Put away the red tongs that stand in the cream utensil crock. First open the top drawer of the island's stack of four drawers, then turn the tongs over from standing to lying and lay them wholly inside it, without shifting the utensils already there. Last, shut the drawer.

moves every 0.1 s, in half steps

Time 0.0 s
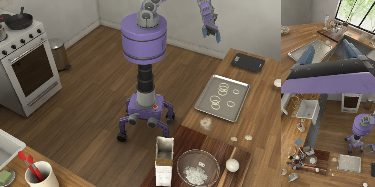C543 R618755644494515401410457499094e602697734

R496498498
B498498502
B493493506
B486486513
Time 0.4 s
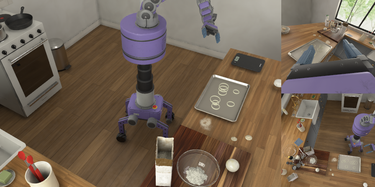C543 R617755644495515401410457498094e600698734

B479478520
R493496490 B473471526
B467466530
B462461535
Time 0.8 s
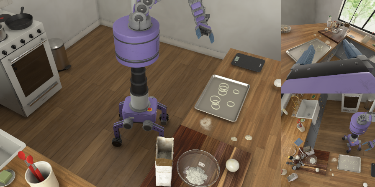C543 R607755643503515401410457490094e585697731

B458457539
B456453542
B454451544
B453450545
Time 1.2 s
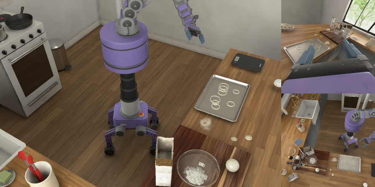C543 R591755640516515403412457479094e558697725

R499498498 B453450545
B454451544
B456454542
B459457539
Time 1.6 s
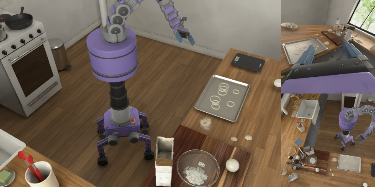C543 R575755635529515405416457468094e531697716

B463462535
B468467531
B473473525
B479479519
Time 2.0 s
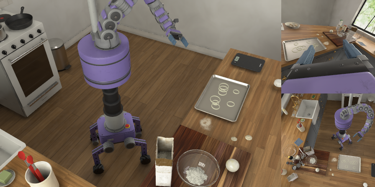C543 R565755631537516408419457460094e513698707

B486486513
B494493506
hold
hold
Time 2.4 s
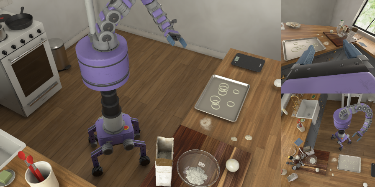C543 R564755630538516409420457459094e508698705

hold
hold
hold
hold
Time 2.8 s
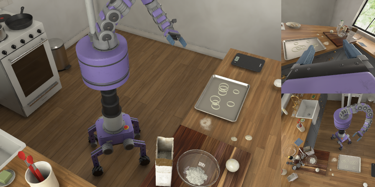C543 R563755631538515409420457459094e509697705

R499498496
R506506501503498500500
R522520509506492501500
R541540521510488503500e524512492
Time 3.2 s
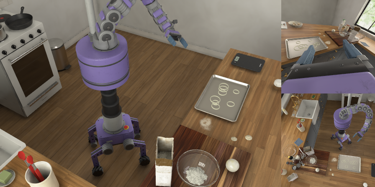C543 R567758632541518411421458455094e509698704

R558560533515482506500e539516488
R575578546520478507500e547522482
R586590553525474506500e555530476
R593596562528470504500e561534474
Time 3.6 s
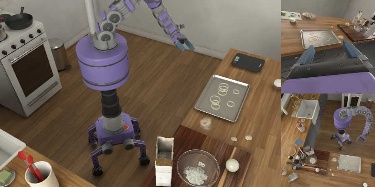C543 R584776643554533422432463437094e519703700

R596600565531470504500e562540465
R597598567534470502500e562542460
R597588561534472499500e562544453
R590580552533474500500e559546445
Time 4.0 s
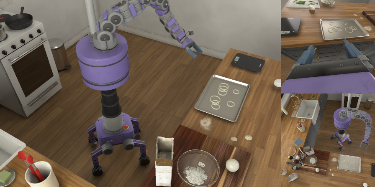C543 R605796657566548443446479419094e533712692

R587566544532476498500e556542445
R574556531528480496500e548542448
R565542523522482496500e543538452
R551532511516486495500
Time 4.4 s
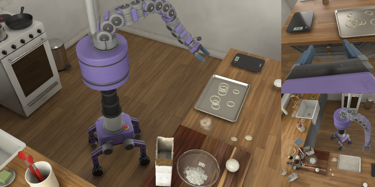C543 R621808663574555461456494410094e543721682

R537520502512490496500
R524510502510492497500
R510504500
hold
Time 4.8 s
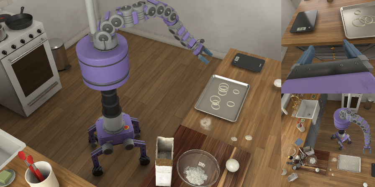C543 R626810664576556467460500408094e546724676

hold
R496498498
hold
R498500497
R499510498e504516502
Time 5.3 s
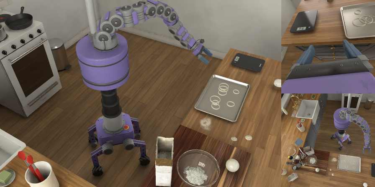C543 R625810664576556467460500408094e546725676

R499522498e504528502
R497532500e503538500
R498540497e503548498
R498552497e504558499
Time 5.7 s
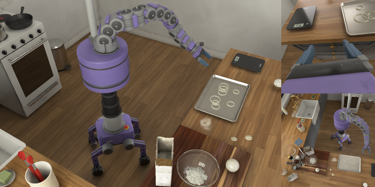C543 R625818664576556467460500408094e546732676

R499550498e504556499
R499544498e503552498
R498540497e502548499
R498542497e502550499
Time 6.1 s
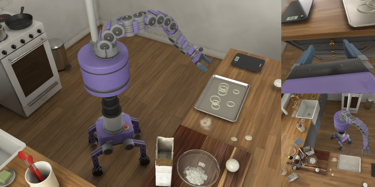C543 R625829664576556467460500408094e547743676

R497542500e503548500
R499542498e503550500
R499540498e502548499
R499542498e502550499
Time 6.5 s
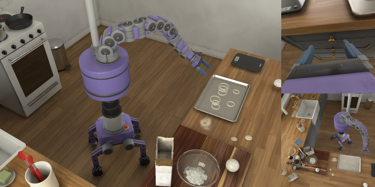C543 R625839664576556467460500408094e547753676

R499540498e503548500
R497542500e503548500
R499540498e502548499
R498534497e503542500
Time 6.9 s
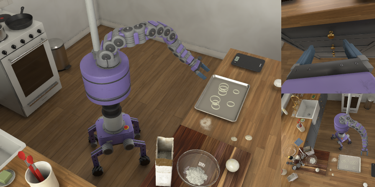C543 R625849664576556467460500408094e547763676

R498524497e501530502
R497510500e502516503
Re503508498
hold
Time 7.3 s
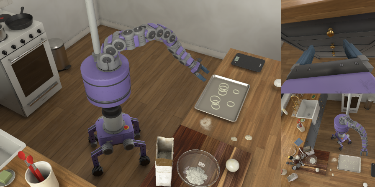C543 R625852664576556467460500408094e546766677

hold
hold
R499500498500500500483
R510504490
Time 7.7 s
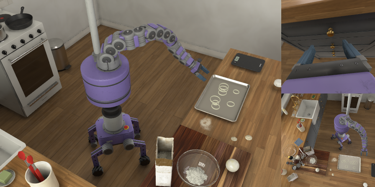C543 R626852664576556467460500408085e546766676

R527512479500500500468
R543520467
R555522463500500500482
R553518464
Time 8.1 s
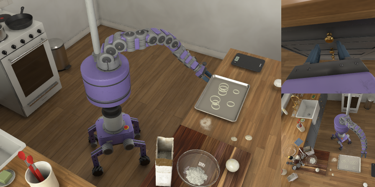C543 R635857657575556466459499409054e552773670

R541516471
R530506480
R520504487502498499460
R512500493502498499460
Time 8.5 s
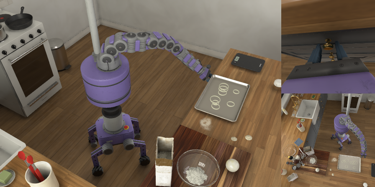C543 R642860653576556467460500408041e555778665

R505498496502498499460
R499496498500500500463
hold
R491496504
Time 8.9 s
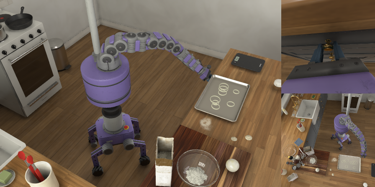C543 R642860653576556467460500408035e556779665

R477496513
R449496529
R419496549500498500500
R399496562
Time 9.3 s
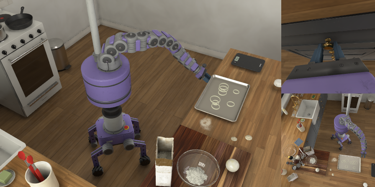C543 R631860659576556466460500409035e552776669

R401496561
R416496555
R417496553
R416496555
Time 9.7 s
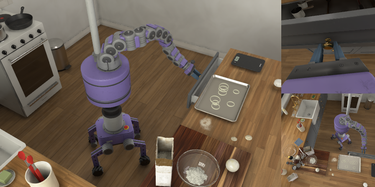C543 R612860671576556467460500408035e540771682

R415496553
R415496553
R413494554
R415494553
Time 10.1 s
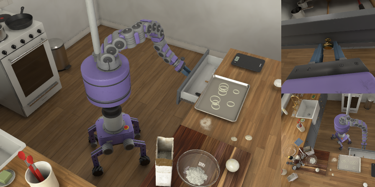C543 R594860682575557467460500409035e526768696

R415494553
R415494553
R415494553
R415492553
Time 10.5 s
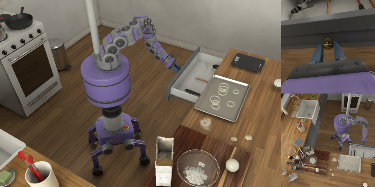C543 R576860693575557467459500409035e510768710

R412492553
R419492549
R430492541499494496500
R446494531
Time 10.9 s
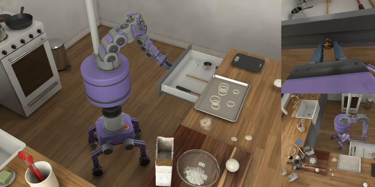C543 R560860703576556467460500408035e494768720

R459494522
R473494513
hold
hold
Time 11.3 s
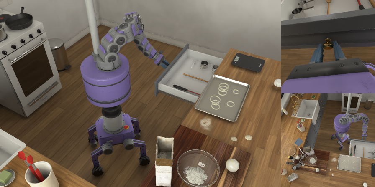C543 R556860705576556467460500408035e488768723

hold
R499496498500500500500
hold
hold
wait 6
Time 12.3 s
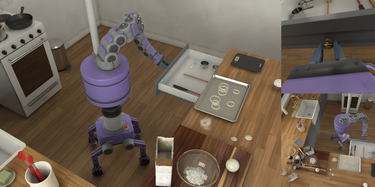C543 R556860705576556467460500408035e488768723

R499496498500500500516
hold
hold
hold
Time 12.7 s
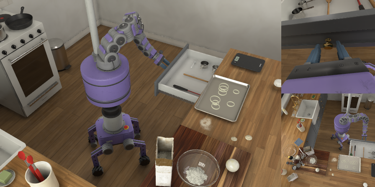C543 R556860705576556467460500408051e488768723

R493492500500498500509
R480480510500496500500
R465462520501498502511e457466533
R455440527504500505500
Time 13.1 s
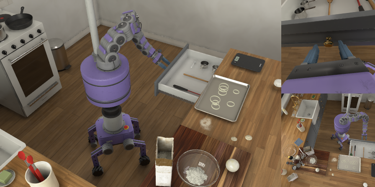C543 R552856708576557469462500408069e482764726

R455422524505502506509
R474408512506504505500
R493402500509506505506
R505400491509508505500
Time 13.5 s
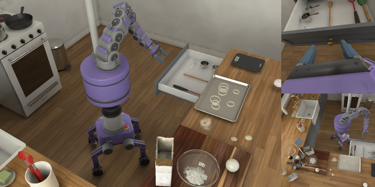C543 R546838711573561470460504408084e473746729

R511402484511510504505
R515406473511512501500
R519410463514514499503
R523420447516516498500
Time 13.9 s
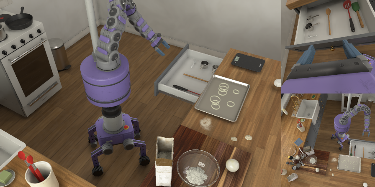C543 R550818706570565471453511413092e474726723

R530428437518518497500
R534438429518520497500
R531448426518522497500
R528458431516520495500
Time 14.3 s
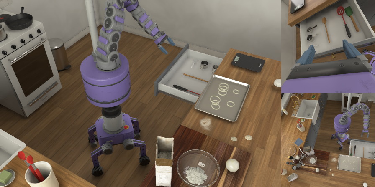C543 R556805692567568470441523423092e479713713

R520470447511514494500
R509486473
R502494493502502499500
hold
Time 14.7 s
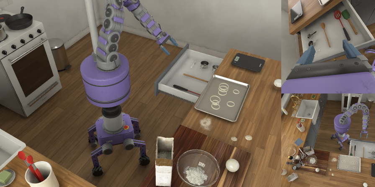C543 R559801685566568469437529428092e481711709

hold
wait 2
R498494497
hold
hold
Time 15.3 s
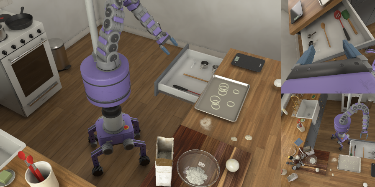C543 R559801685566568469437529428092e481710709

hold
R510484464507508500500
R524472426515520496500
R532460394521528491500
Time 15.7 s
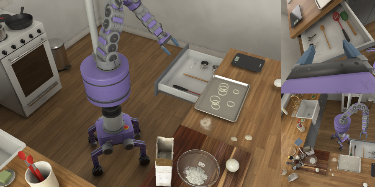C543 R562798678565569468432533434092e484708705

R533454376524532489500
R529450367525536491500
R523448366524538489500
R517450368526536488500
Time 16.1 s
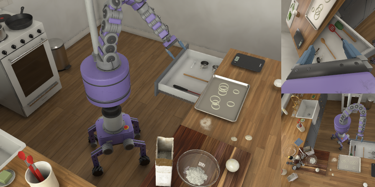C543 R568788650561571464422548461092e492700688

R511448370525536486500
R503448366523538487500
R499450367520538487500
R493450366522540486500
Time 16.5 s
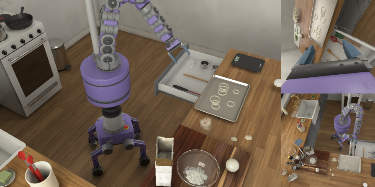C543 R570778622558572461420560493092e498689667

R486452367522540486500
R478454366521542484500
R472456365519542483500
R463458367519542483500
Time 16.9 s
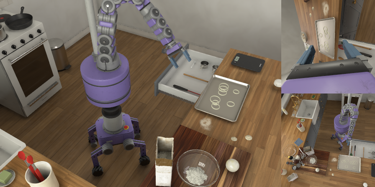C543 R567769597553572456429566523092e498679644

R457462369518544484500
R451464371518544484500
R447466372518544481500
R440468372517546482500e463484410
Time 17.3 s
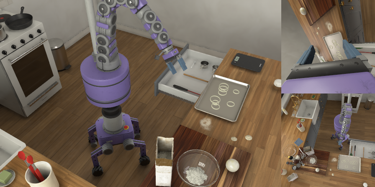C543 R556760565547573450453568556092e491673622

R437470375515546481500e461488414
R432474378515546481500
R426478383514546479500
R420482385513548480500
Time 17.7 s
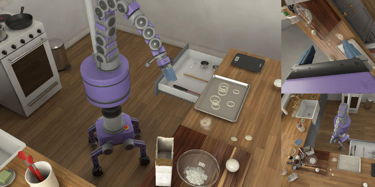C543 R541754538540573445486565575092e481670603

R415486389513548480500
R409490391511548479500
R404496395511548479500
R401500400509548478500
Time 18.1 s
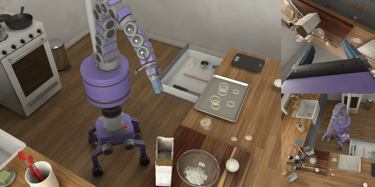C543 R522753513531573439523556579092e471671589

R399500404507548480500
R395504409506546478500
R390510413506546478500
R385516416506546478500
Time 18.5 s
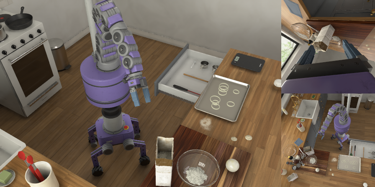C543 R499754492521572434558545568092e462673577

R384514420504546479500
R382512424503546478500
R381514430501546479500
R376516437501546479500
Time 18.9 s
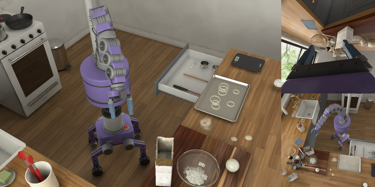C543 R472757475511572431584531545092e451678566

R374514441501546479500
R372512445500546480500
R371514447497546480500
R371514453497544480500
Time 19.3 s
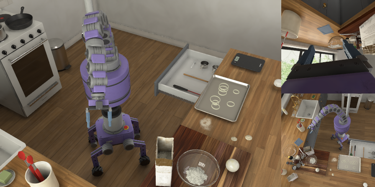C543 R444760463499571430598515514092e440682557

R369512457497542480500
R367512461495542481500
R366514464495542481500
R368512465494542482500
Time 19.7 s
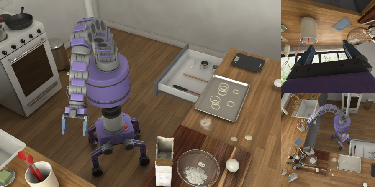C543 R414763454488571430599500483092e425688550

R370512466494542482500
R386512469493538485500
R404508473493532488500
R430506478496524491500
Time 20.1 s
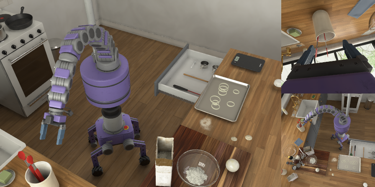C543 R387766448478570432589487457092e414696544

R449502483495518494500
R477502493498510497500
hold
hold
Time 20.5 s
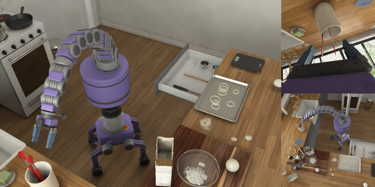C543 R380766445475570433585483450092e411699541

R505498504
hold
hold
R505496504
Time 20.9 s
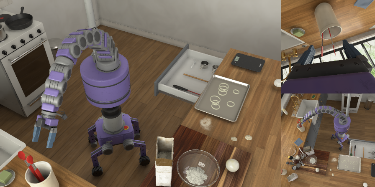C543 R380766445474570433585483450092e411699541

R506496505
R506496505
hold
hold
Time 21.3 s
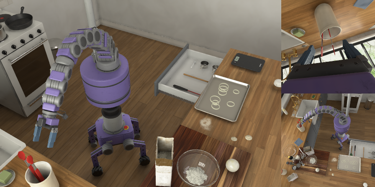C543 R381766446474570433585483450092e411698541

R489506486497500500500
R477514470494498499500
R467524457491498502500
R462524451490498503500
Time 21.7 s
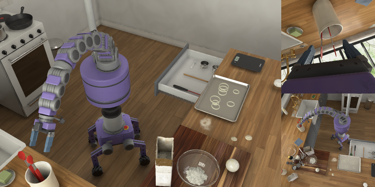C543 R376769440475567430585481451092e409705537

R464530447
R465528448494500502494
R479524456
R488518469496500501495
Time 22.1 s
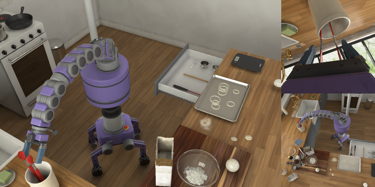C543 R368776429475565428586480452086e407720528

R493510478
R496510488
R498498494
hold
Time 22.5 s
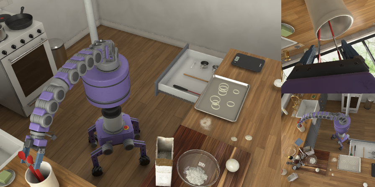C543 R367779425475564427586480452084e407725525

hold
R501496502500498500460
R501496502500498500460
R502496503500500500460
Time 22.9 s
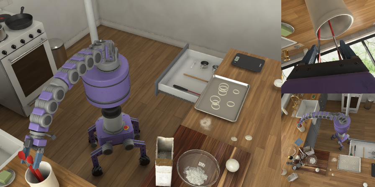C543 R367779425475564427586480453070e406725525

R502496503500500500460
R502498503500500500490
R501498502500500500490
R504498502500500500490
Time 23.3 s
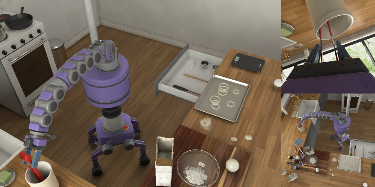C543 R367778425475564427586480453050e406725525

R504498502500500500490
R501498502500500500490
R501498502500500500490
R501498502500500500490
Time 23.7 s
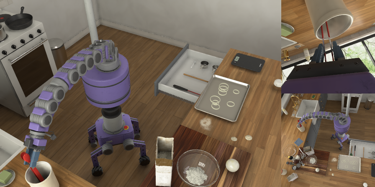C543 R367778425475564427586480453032e407725525

R502498503500500500490
R501498502500500500490
R501498502500500500490
R501498502498500501492
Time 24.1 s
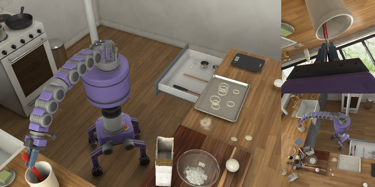C543 R367779425475564427586480453014e407726525

R502498503500500500493
R502498503500500500494
R501498502500500500494
R502486503500500500494
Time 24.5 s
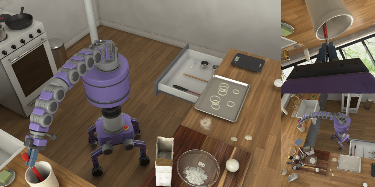C543 R367778425475564427586480453011e407726525

R504468505498500501500
R503438508495500504500
R503408513492500503500
R503390518491500504500
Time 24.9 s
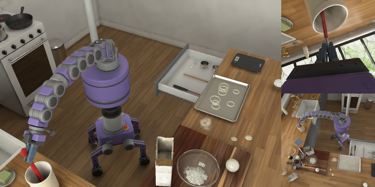C543 R368770425474562426586480453011e408718528

R506390521490498507500
R509390525489496509500
R512396531489496511500e502428542
R521402537488492514500
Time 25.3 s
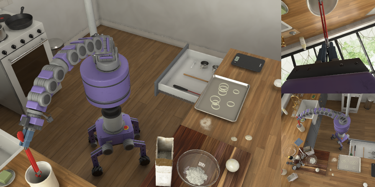C543 R369745431472554420588482457011e408702537

R536410540492488516500
R559432541498484517500
R585462538506478518500
R600484535512474519500
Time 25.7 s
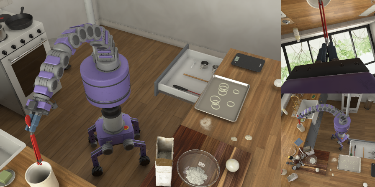C543 R381731439475549416595493468011e412688549

R606494532512472519500
R599498530511474517500
R586496527511476514500
R563500520507482510500
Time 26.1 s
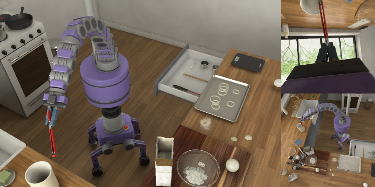C543 R401730445484553417599508486011e419681555

R530500510504492505500
hold
hold
hold
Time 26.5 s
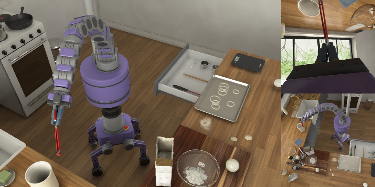C543 R405731445486554417599510490011e421680555

hold
hold
R498494504
hold
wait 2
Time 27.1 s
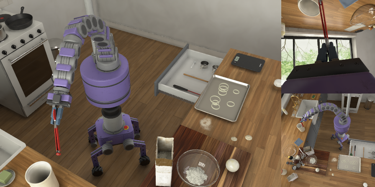C543 R405730445486554417599510490011e420680555

R538494514503490508500
R579494528508478514500
R613492539510470520500
R629496547511464524500
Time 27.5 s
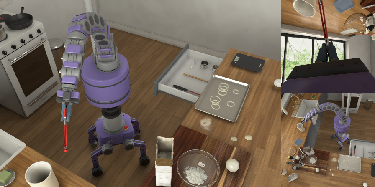C543 R419730450492557418598519503011e426677559

R637498554511460527500
R638494555508458527500
R636498559508456527500
R634500563506454528500
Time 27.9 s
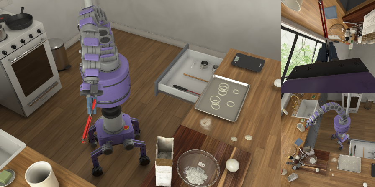C543 R447730461503562422587537533011e437671567

R631496569505454529500
R629500573505454529500
R625504578502454529500
R622502580499454528500
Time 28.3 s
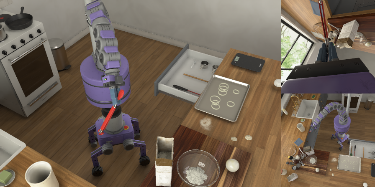C543 R475730475514566426562553559011e447668575

R620500584499452528500
R618506588499452528500
R613510592496452528500
R609508596495450529500
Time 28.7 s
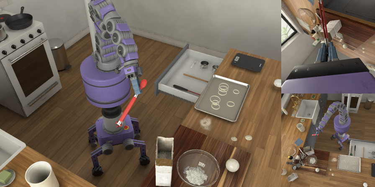C543 R500732493524568431526564572011e457665584

R605510598493450530500
R604516602492450529500
R600520607491450527500
R594520609491450527500
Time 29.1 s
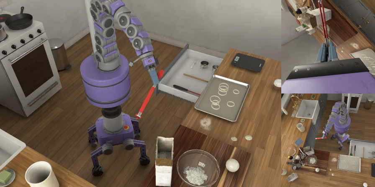C543 R523735514533570437486570570011e466664594

R588522611488450527500
R585526614488450527500
R580528618488452527500
R577528617487452525500
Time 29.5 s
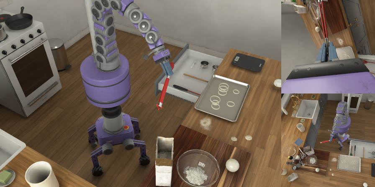C543 R541741538540572443449569552011e475665605

R571532619485452524500
R567536623483452523500
R561538625483452523500
R556540626484452522500
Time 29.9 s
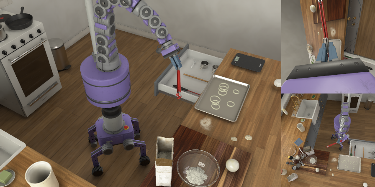C543 R556749564545573449424562522011e486668619

R552540627483454521500
R547542627480454520500
R540546628479456519500
R533548628481458517500
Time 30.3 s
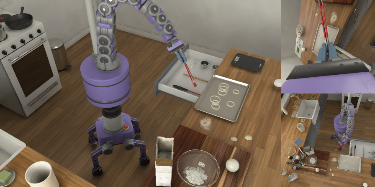C543 R567759590550573454414550487011e494673636

R527550631482458519500
R523550631482458519500
R518548632481460517500
R514548633479460516500
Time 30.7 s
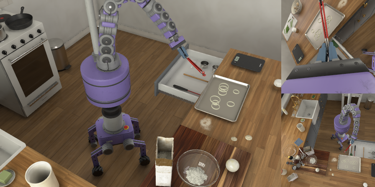C543 R573768614553574458416536459011e500680656

R508548632479460516500
R503548632481462515500
R497546631481464515500
R492548627481466515500
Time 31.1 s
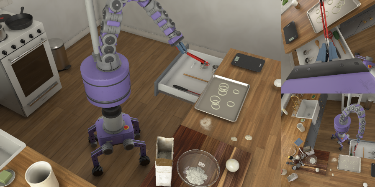C543 R575780647556574463431516430011e501688675

R492542612481470512500
R496532596485474509500
R496524574490480507500
R497516552494486505500
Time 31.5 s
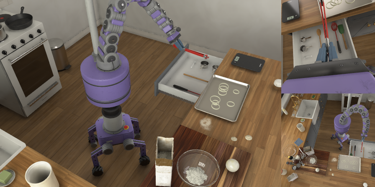C543 R574789669557574465445502417011e501695688

R497508525497492502500
R498502507498496501500
hold
hold
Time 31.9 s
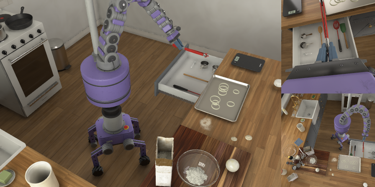C543 R574790672557575465448500414011e501696690

hold
R498496497
R495498494
R497498492
hold
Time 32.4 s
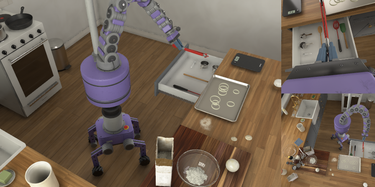C543 R574790672557575465448500414011e501696690

hold
R498496497499500498500
hold
R496508498
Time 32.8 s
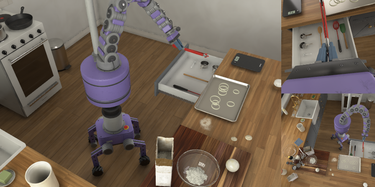C543 R574790671557574465448500414011e501696691

R496532498
R494560499
R494582499500500497500
R494592502499500496500
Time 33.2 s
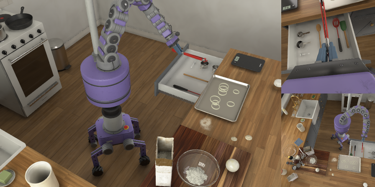C543 R573803672558574465448500414011e501708698

R494598499
R502598499500500497500
R507598492
R515594486
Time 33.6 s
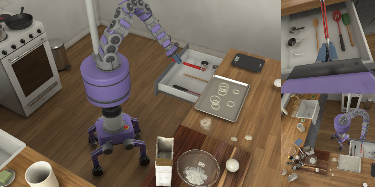C543 R573825672558573464448500415011e503731705

R524594482
R534590479e548582463
R541586471e569574449
R553574467500498497500e585558440
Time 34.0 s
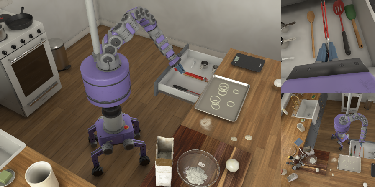C543 R580846667558573464448499415011e513749698

R564564461e595552430
R567552456e590548423
R562536463
R547524469
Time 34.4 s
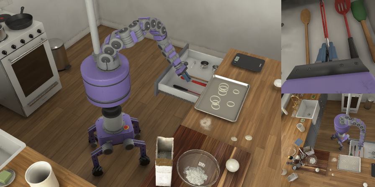C543 R593859660558573464448499415011e531759683

R531518478
R521514484
R514506489
R508504494500500500540
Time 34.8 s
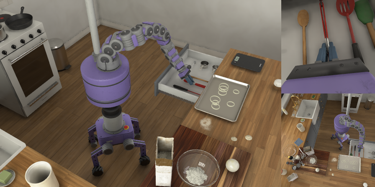C543 R598864657559573464448500415011e536763677

R500500497500500500540
R499496498502500499540
R499496498502500499540
R499498498500500500540
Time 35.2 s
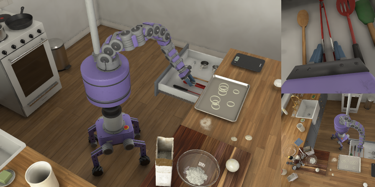C543 R598864656559573465448500414044e536764676

hold
hold
hold
hold
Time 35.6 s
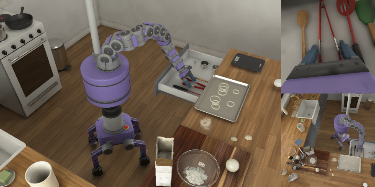C543 R598864656559573464448500415073e536764676

R500496500
R496488501
R490472503
R482448509
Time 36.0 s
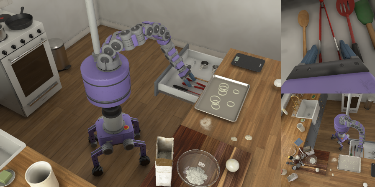C543 R597862657559573465448500414073e535761678

R471424515
R457414523499498498500
R448416530499496498500
R440422533
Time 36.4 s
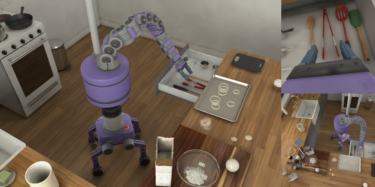C543 R589846662560572466450501413073e521748691

R434426536498498501500
R430432541500496500494
R425442540499494498500
R420456544497494500488
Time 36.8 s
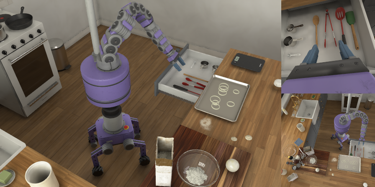C543 R575832671562572468453501412067e501739704

R415472547497496500500
R411488548498496501484
R409500549498494501500
R414506543498494501484
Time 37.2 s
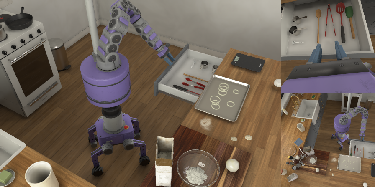C543 R556828682564571470458501409043e479739715

R424508538498496501500
R444506525497498500500
R472504509
R493500500500500500500
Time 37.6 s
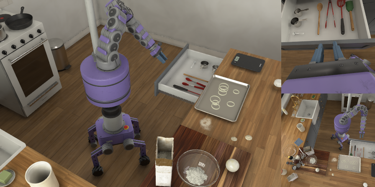C543 R545830688565570471460500408032e467741720

hold
hold
R480522507499500498484
R465548517498500494467
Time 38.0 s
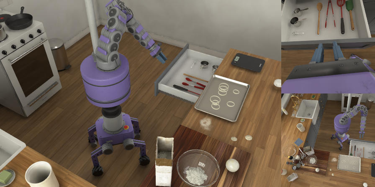C543 R544832689565570471460500408032e466742720

R460572520498500494500
R467588516496500495500e492574519
R491596504e529576508
R511594494e558570496
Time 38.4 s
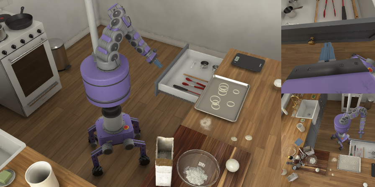C543 R538850693568567470460499408000e464759724

R529570478e570550486
R541538471e571528481
R546514468502500499500e564514478
R548500468502498496500e561504481
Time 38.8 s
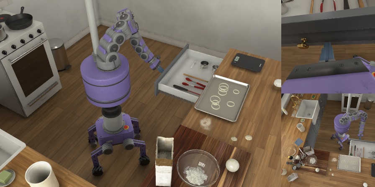C543 R546861687568567469459499409000e479766720

R565496460500498493500e582502475
R500498500500500500510
R500500497500500500505
hold
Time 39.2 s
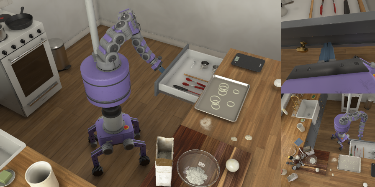C543 R548862686568566469459499409000e481766720

R499496498
hold
hold
R500496497
R505496494
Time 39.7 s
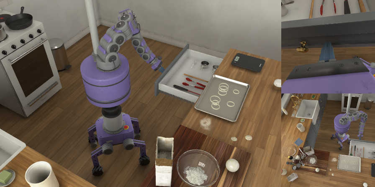C543 R548861686568566469459499409000e481766719

R511498491e524498499
R517498487500500497500e532500498
R525498483e538502494
R531498478499500498500e546502487
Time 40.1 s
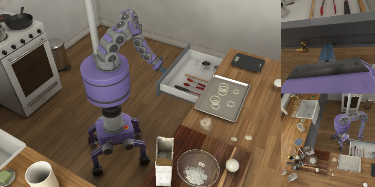C543 R551861684569566469459500409001e486766719

R539498472498500497500e551502481
R548498468499500496500e555506473
R558498463498500494500e559506465
R565498460498498494500e567506459
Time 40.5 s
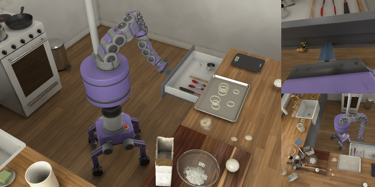C543 R561861678571563468459499409001e497767713

R572498455498498494500
R576498452498500494500
R579498449498500491500
R579498452498498491500
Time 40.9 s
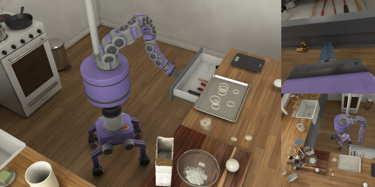C543 R577861669574559467459500409000e514768701

R579498452498498494500
R579498449498500494500
R578498450498500491500
R576498452498500491500
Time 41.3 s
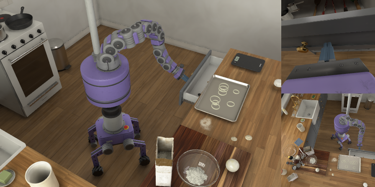C543 R595861658577554466460500409000e529771686

R578498450497500492500
R579498452498500494500
R578498450498498494500
R576500452498498494500
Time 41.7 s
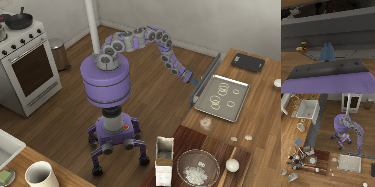C543 R612861648579550465460500409000e542774670

R574500456498500494500
R567500459498500494500
R554498466
R541498474499498496500
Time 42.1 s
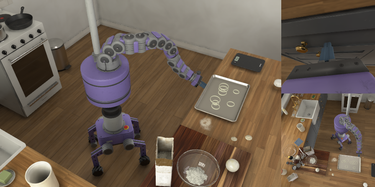C543 R627862639581546464459499409000e549779658

R531496481
R522496486500500497500
R511498491
R502498499500498500510
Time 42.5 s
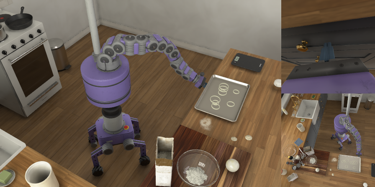C543 R632862635582544464459500409000e551782653

R487494510501498502500
R467490520502500503526
R449484529503500508500
R439480532504500509532
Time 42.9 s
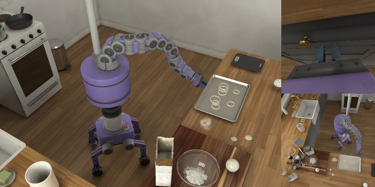C543 R626860639581547465460500408027e549777658

R434474533506500511500
R429474526507502515540
R431470522506502518500
R431468522506502518540
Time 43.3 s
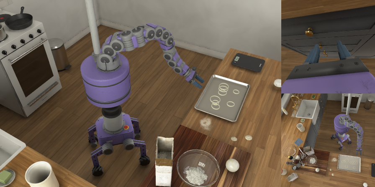C543 R612855645576556468461500408062e541764669

R438472517507502515500
R447476516505502514500e475458537
R469486509
R485494504
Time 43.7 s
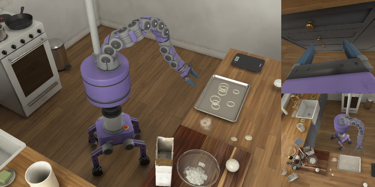C543 R601851648571564469460500408093e534756676

R496498501501500502500
hold
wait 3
R499496498
R500496500
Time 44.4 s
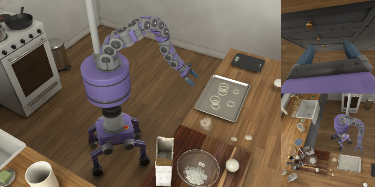C543 R601851648570564469460500408093e534755677

hold
hold
hold
hold
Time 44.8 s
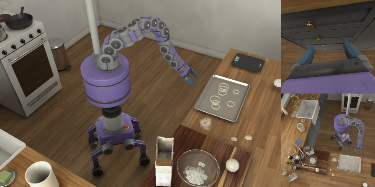C543 R601851648570564469460500408093e534755677

hold
hold
hold
hold
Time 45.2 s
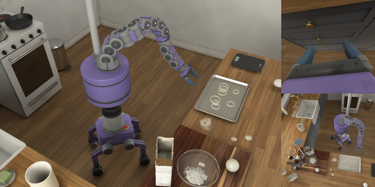C543 R601851648570564469460500408093e534755677

done
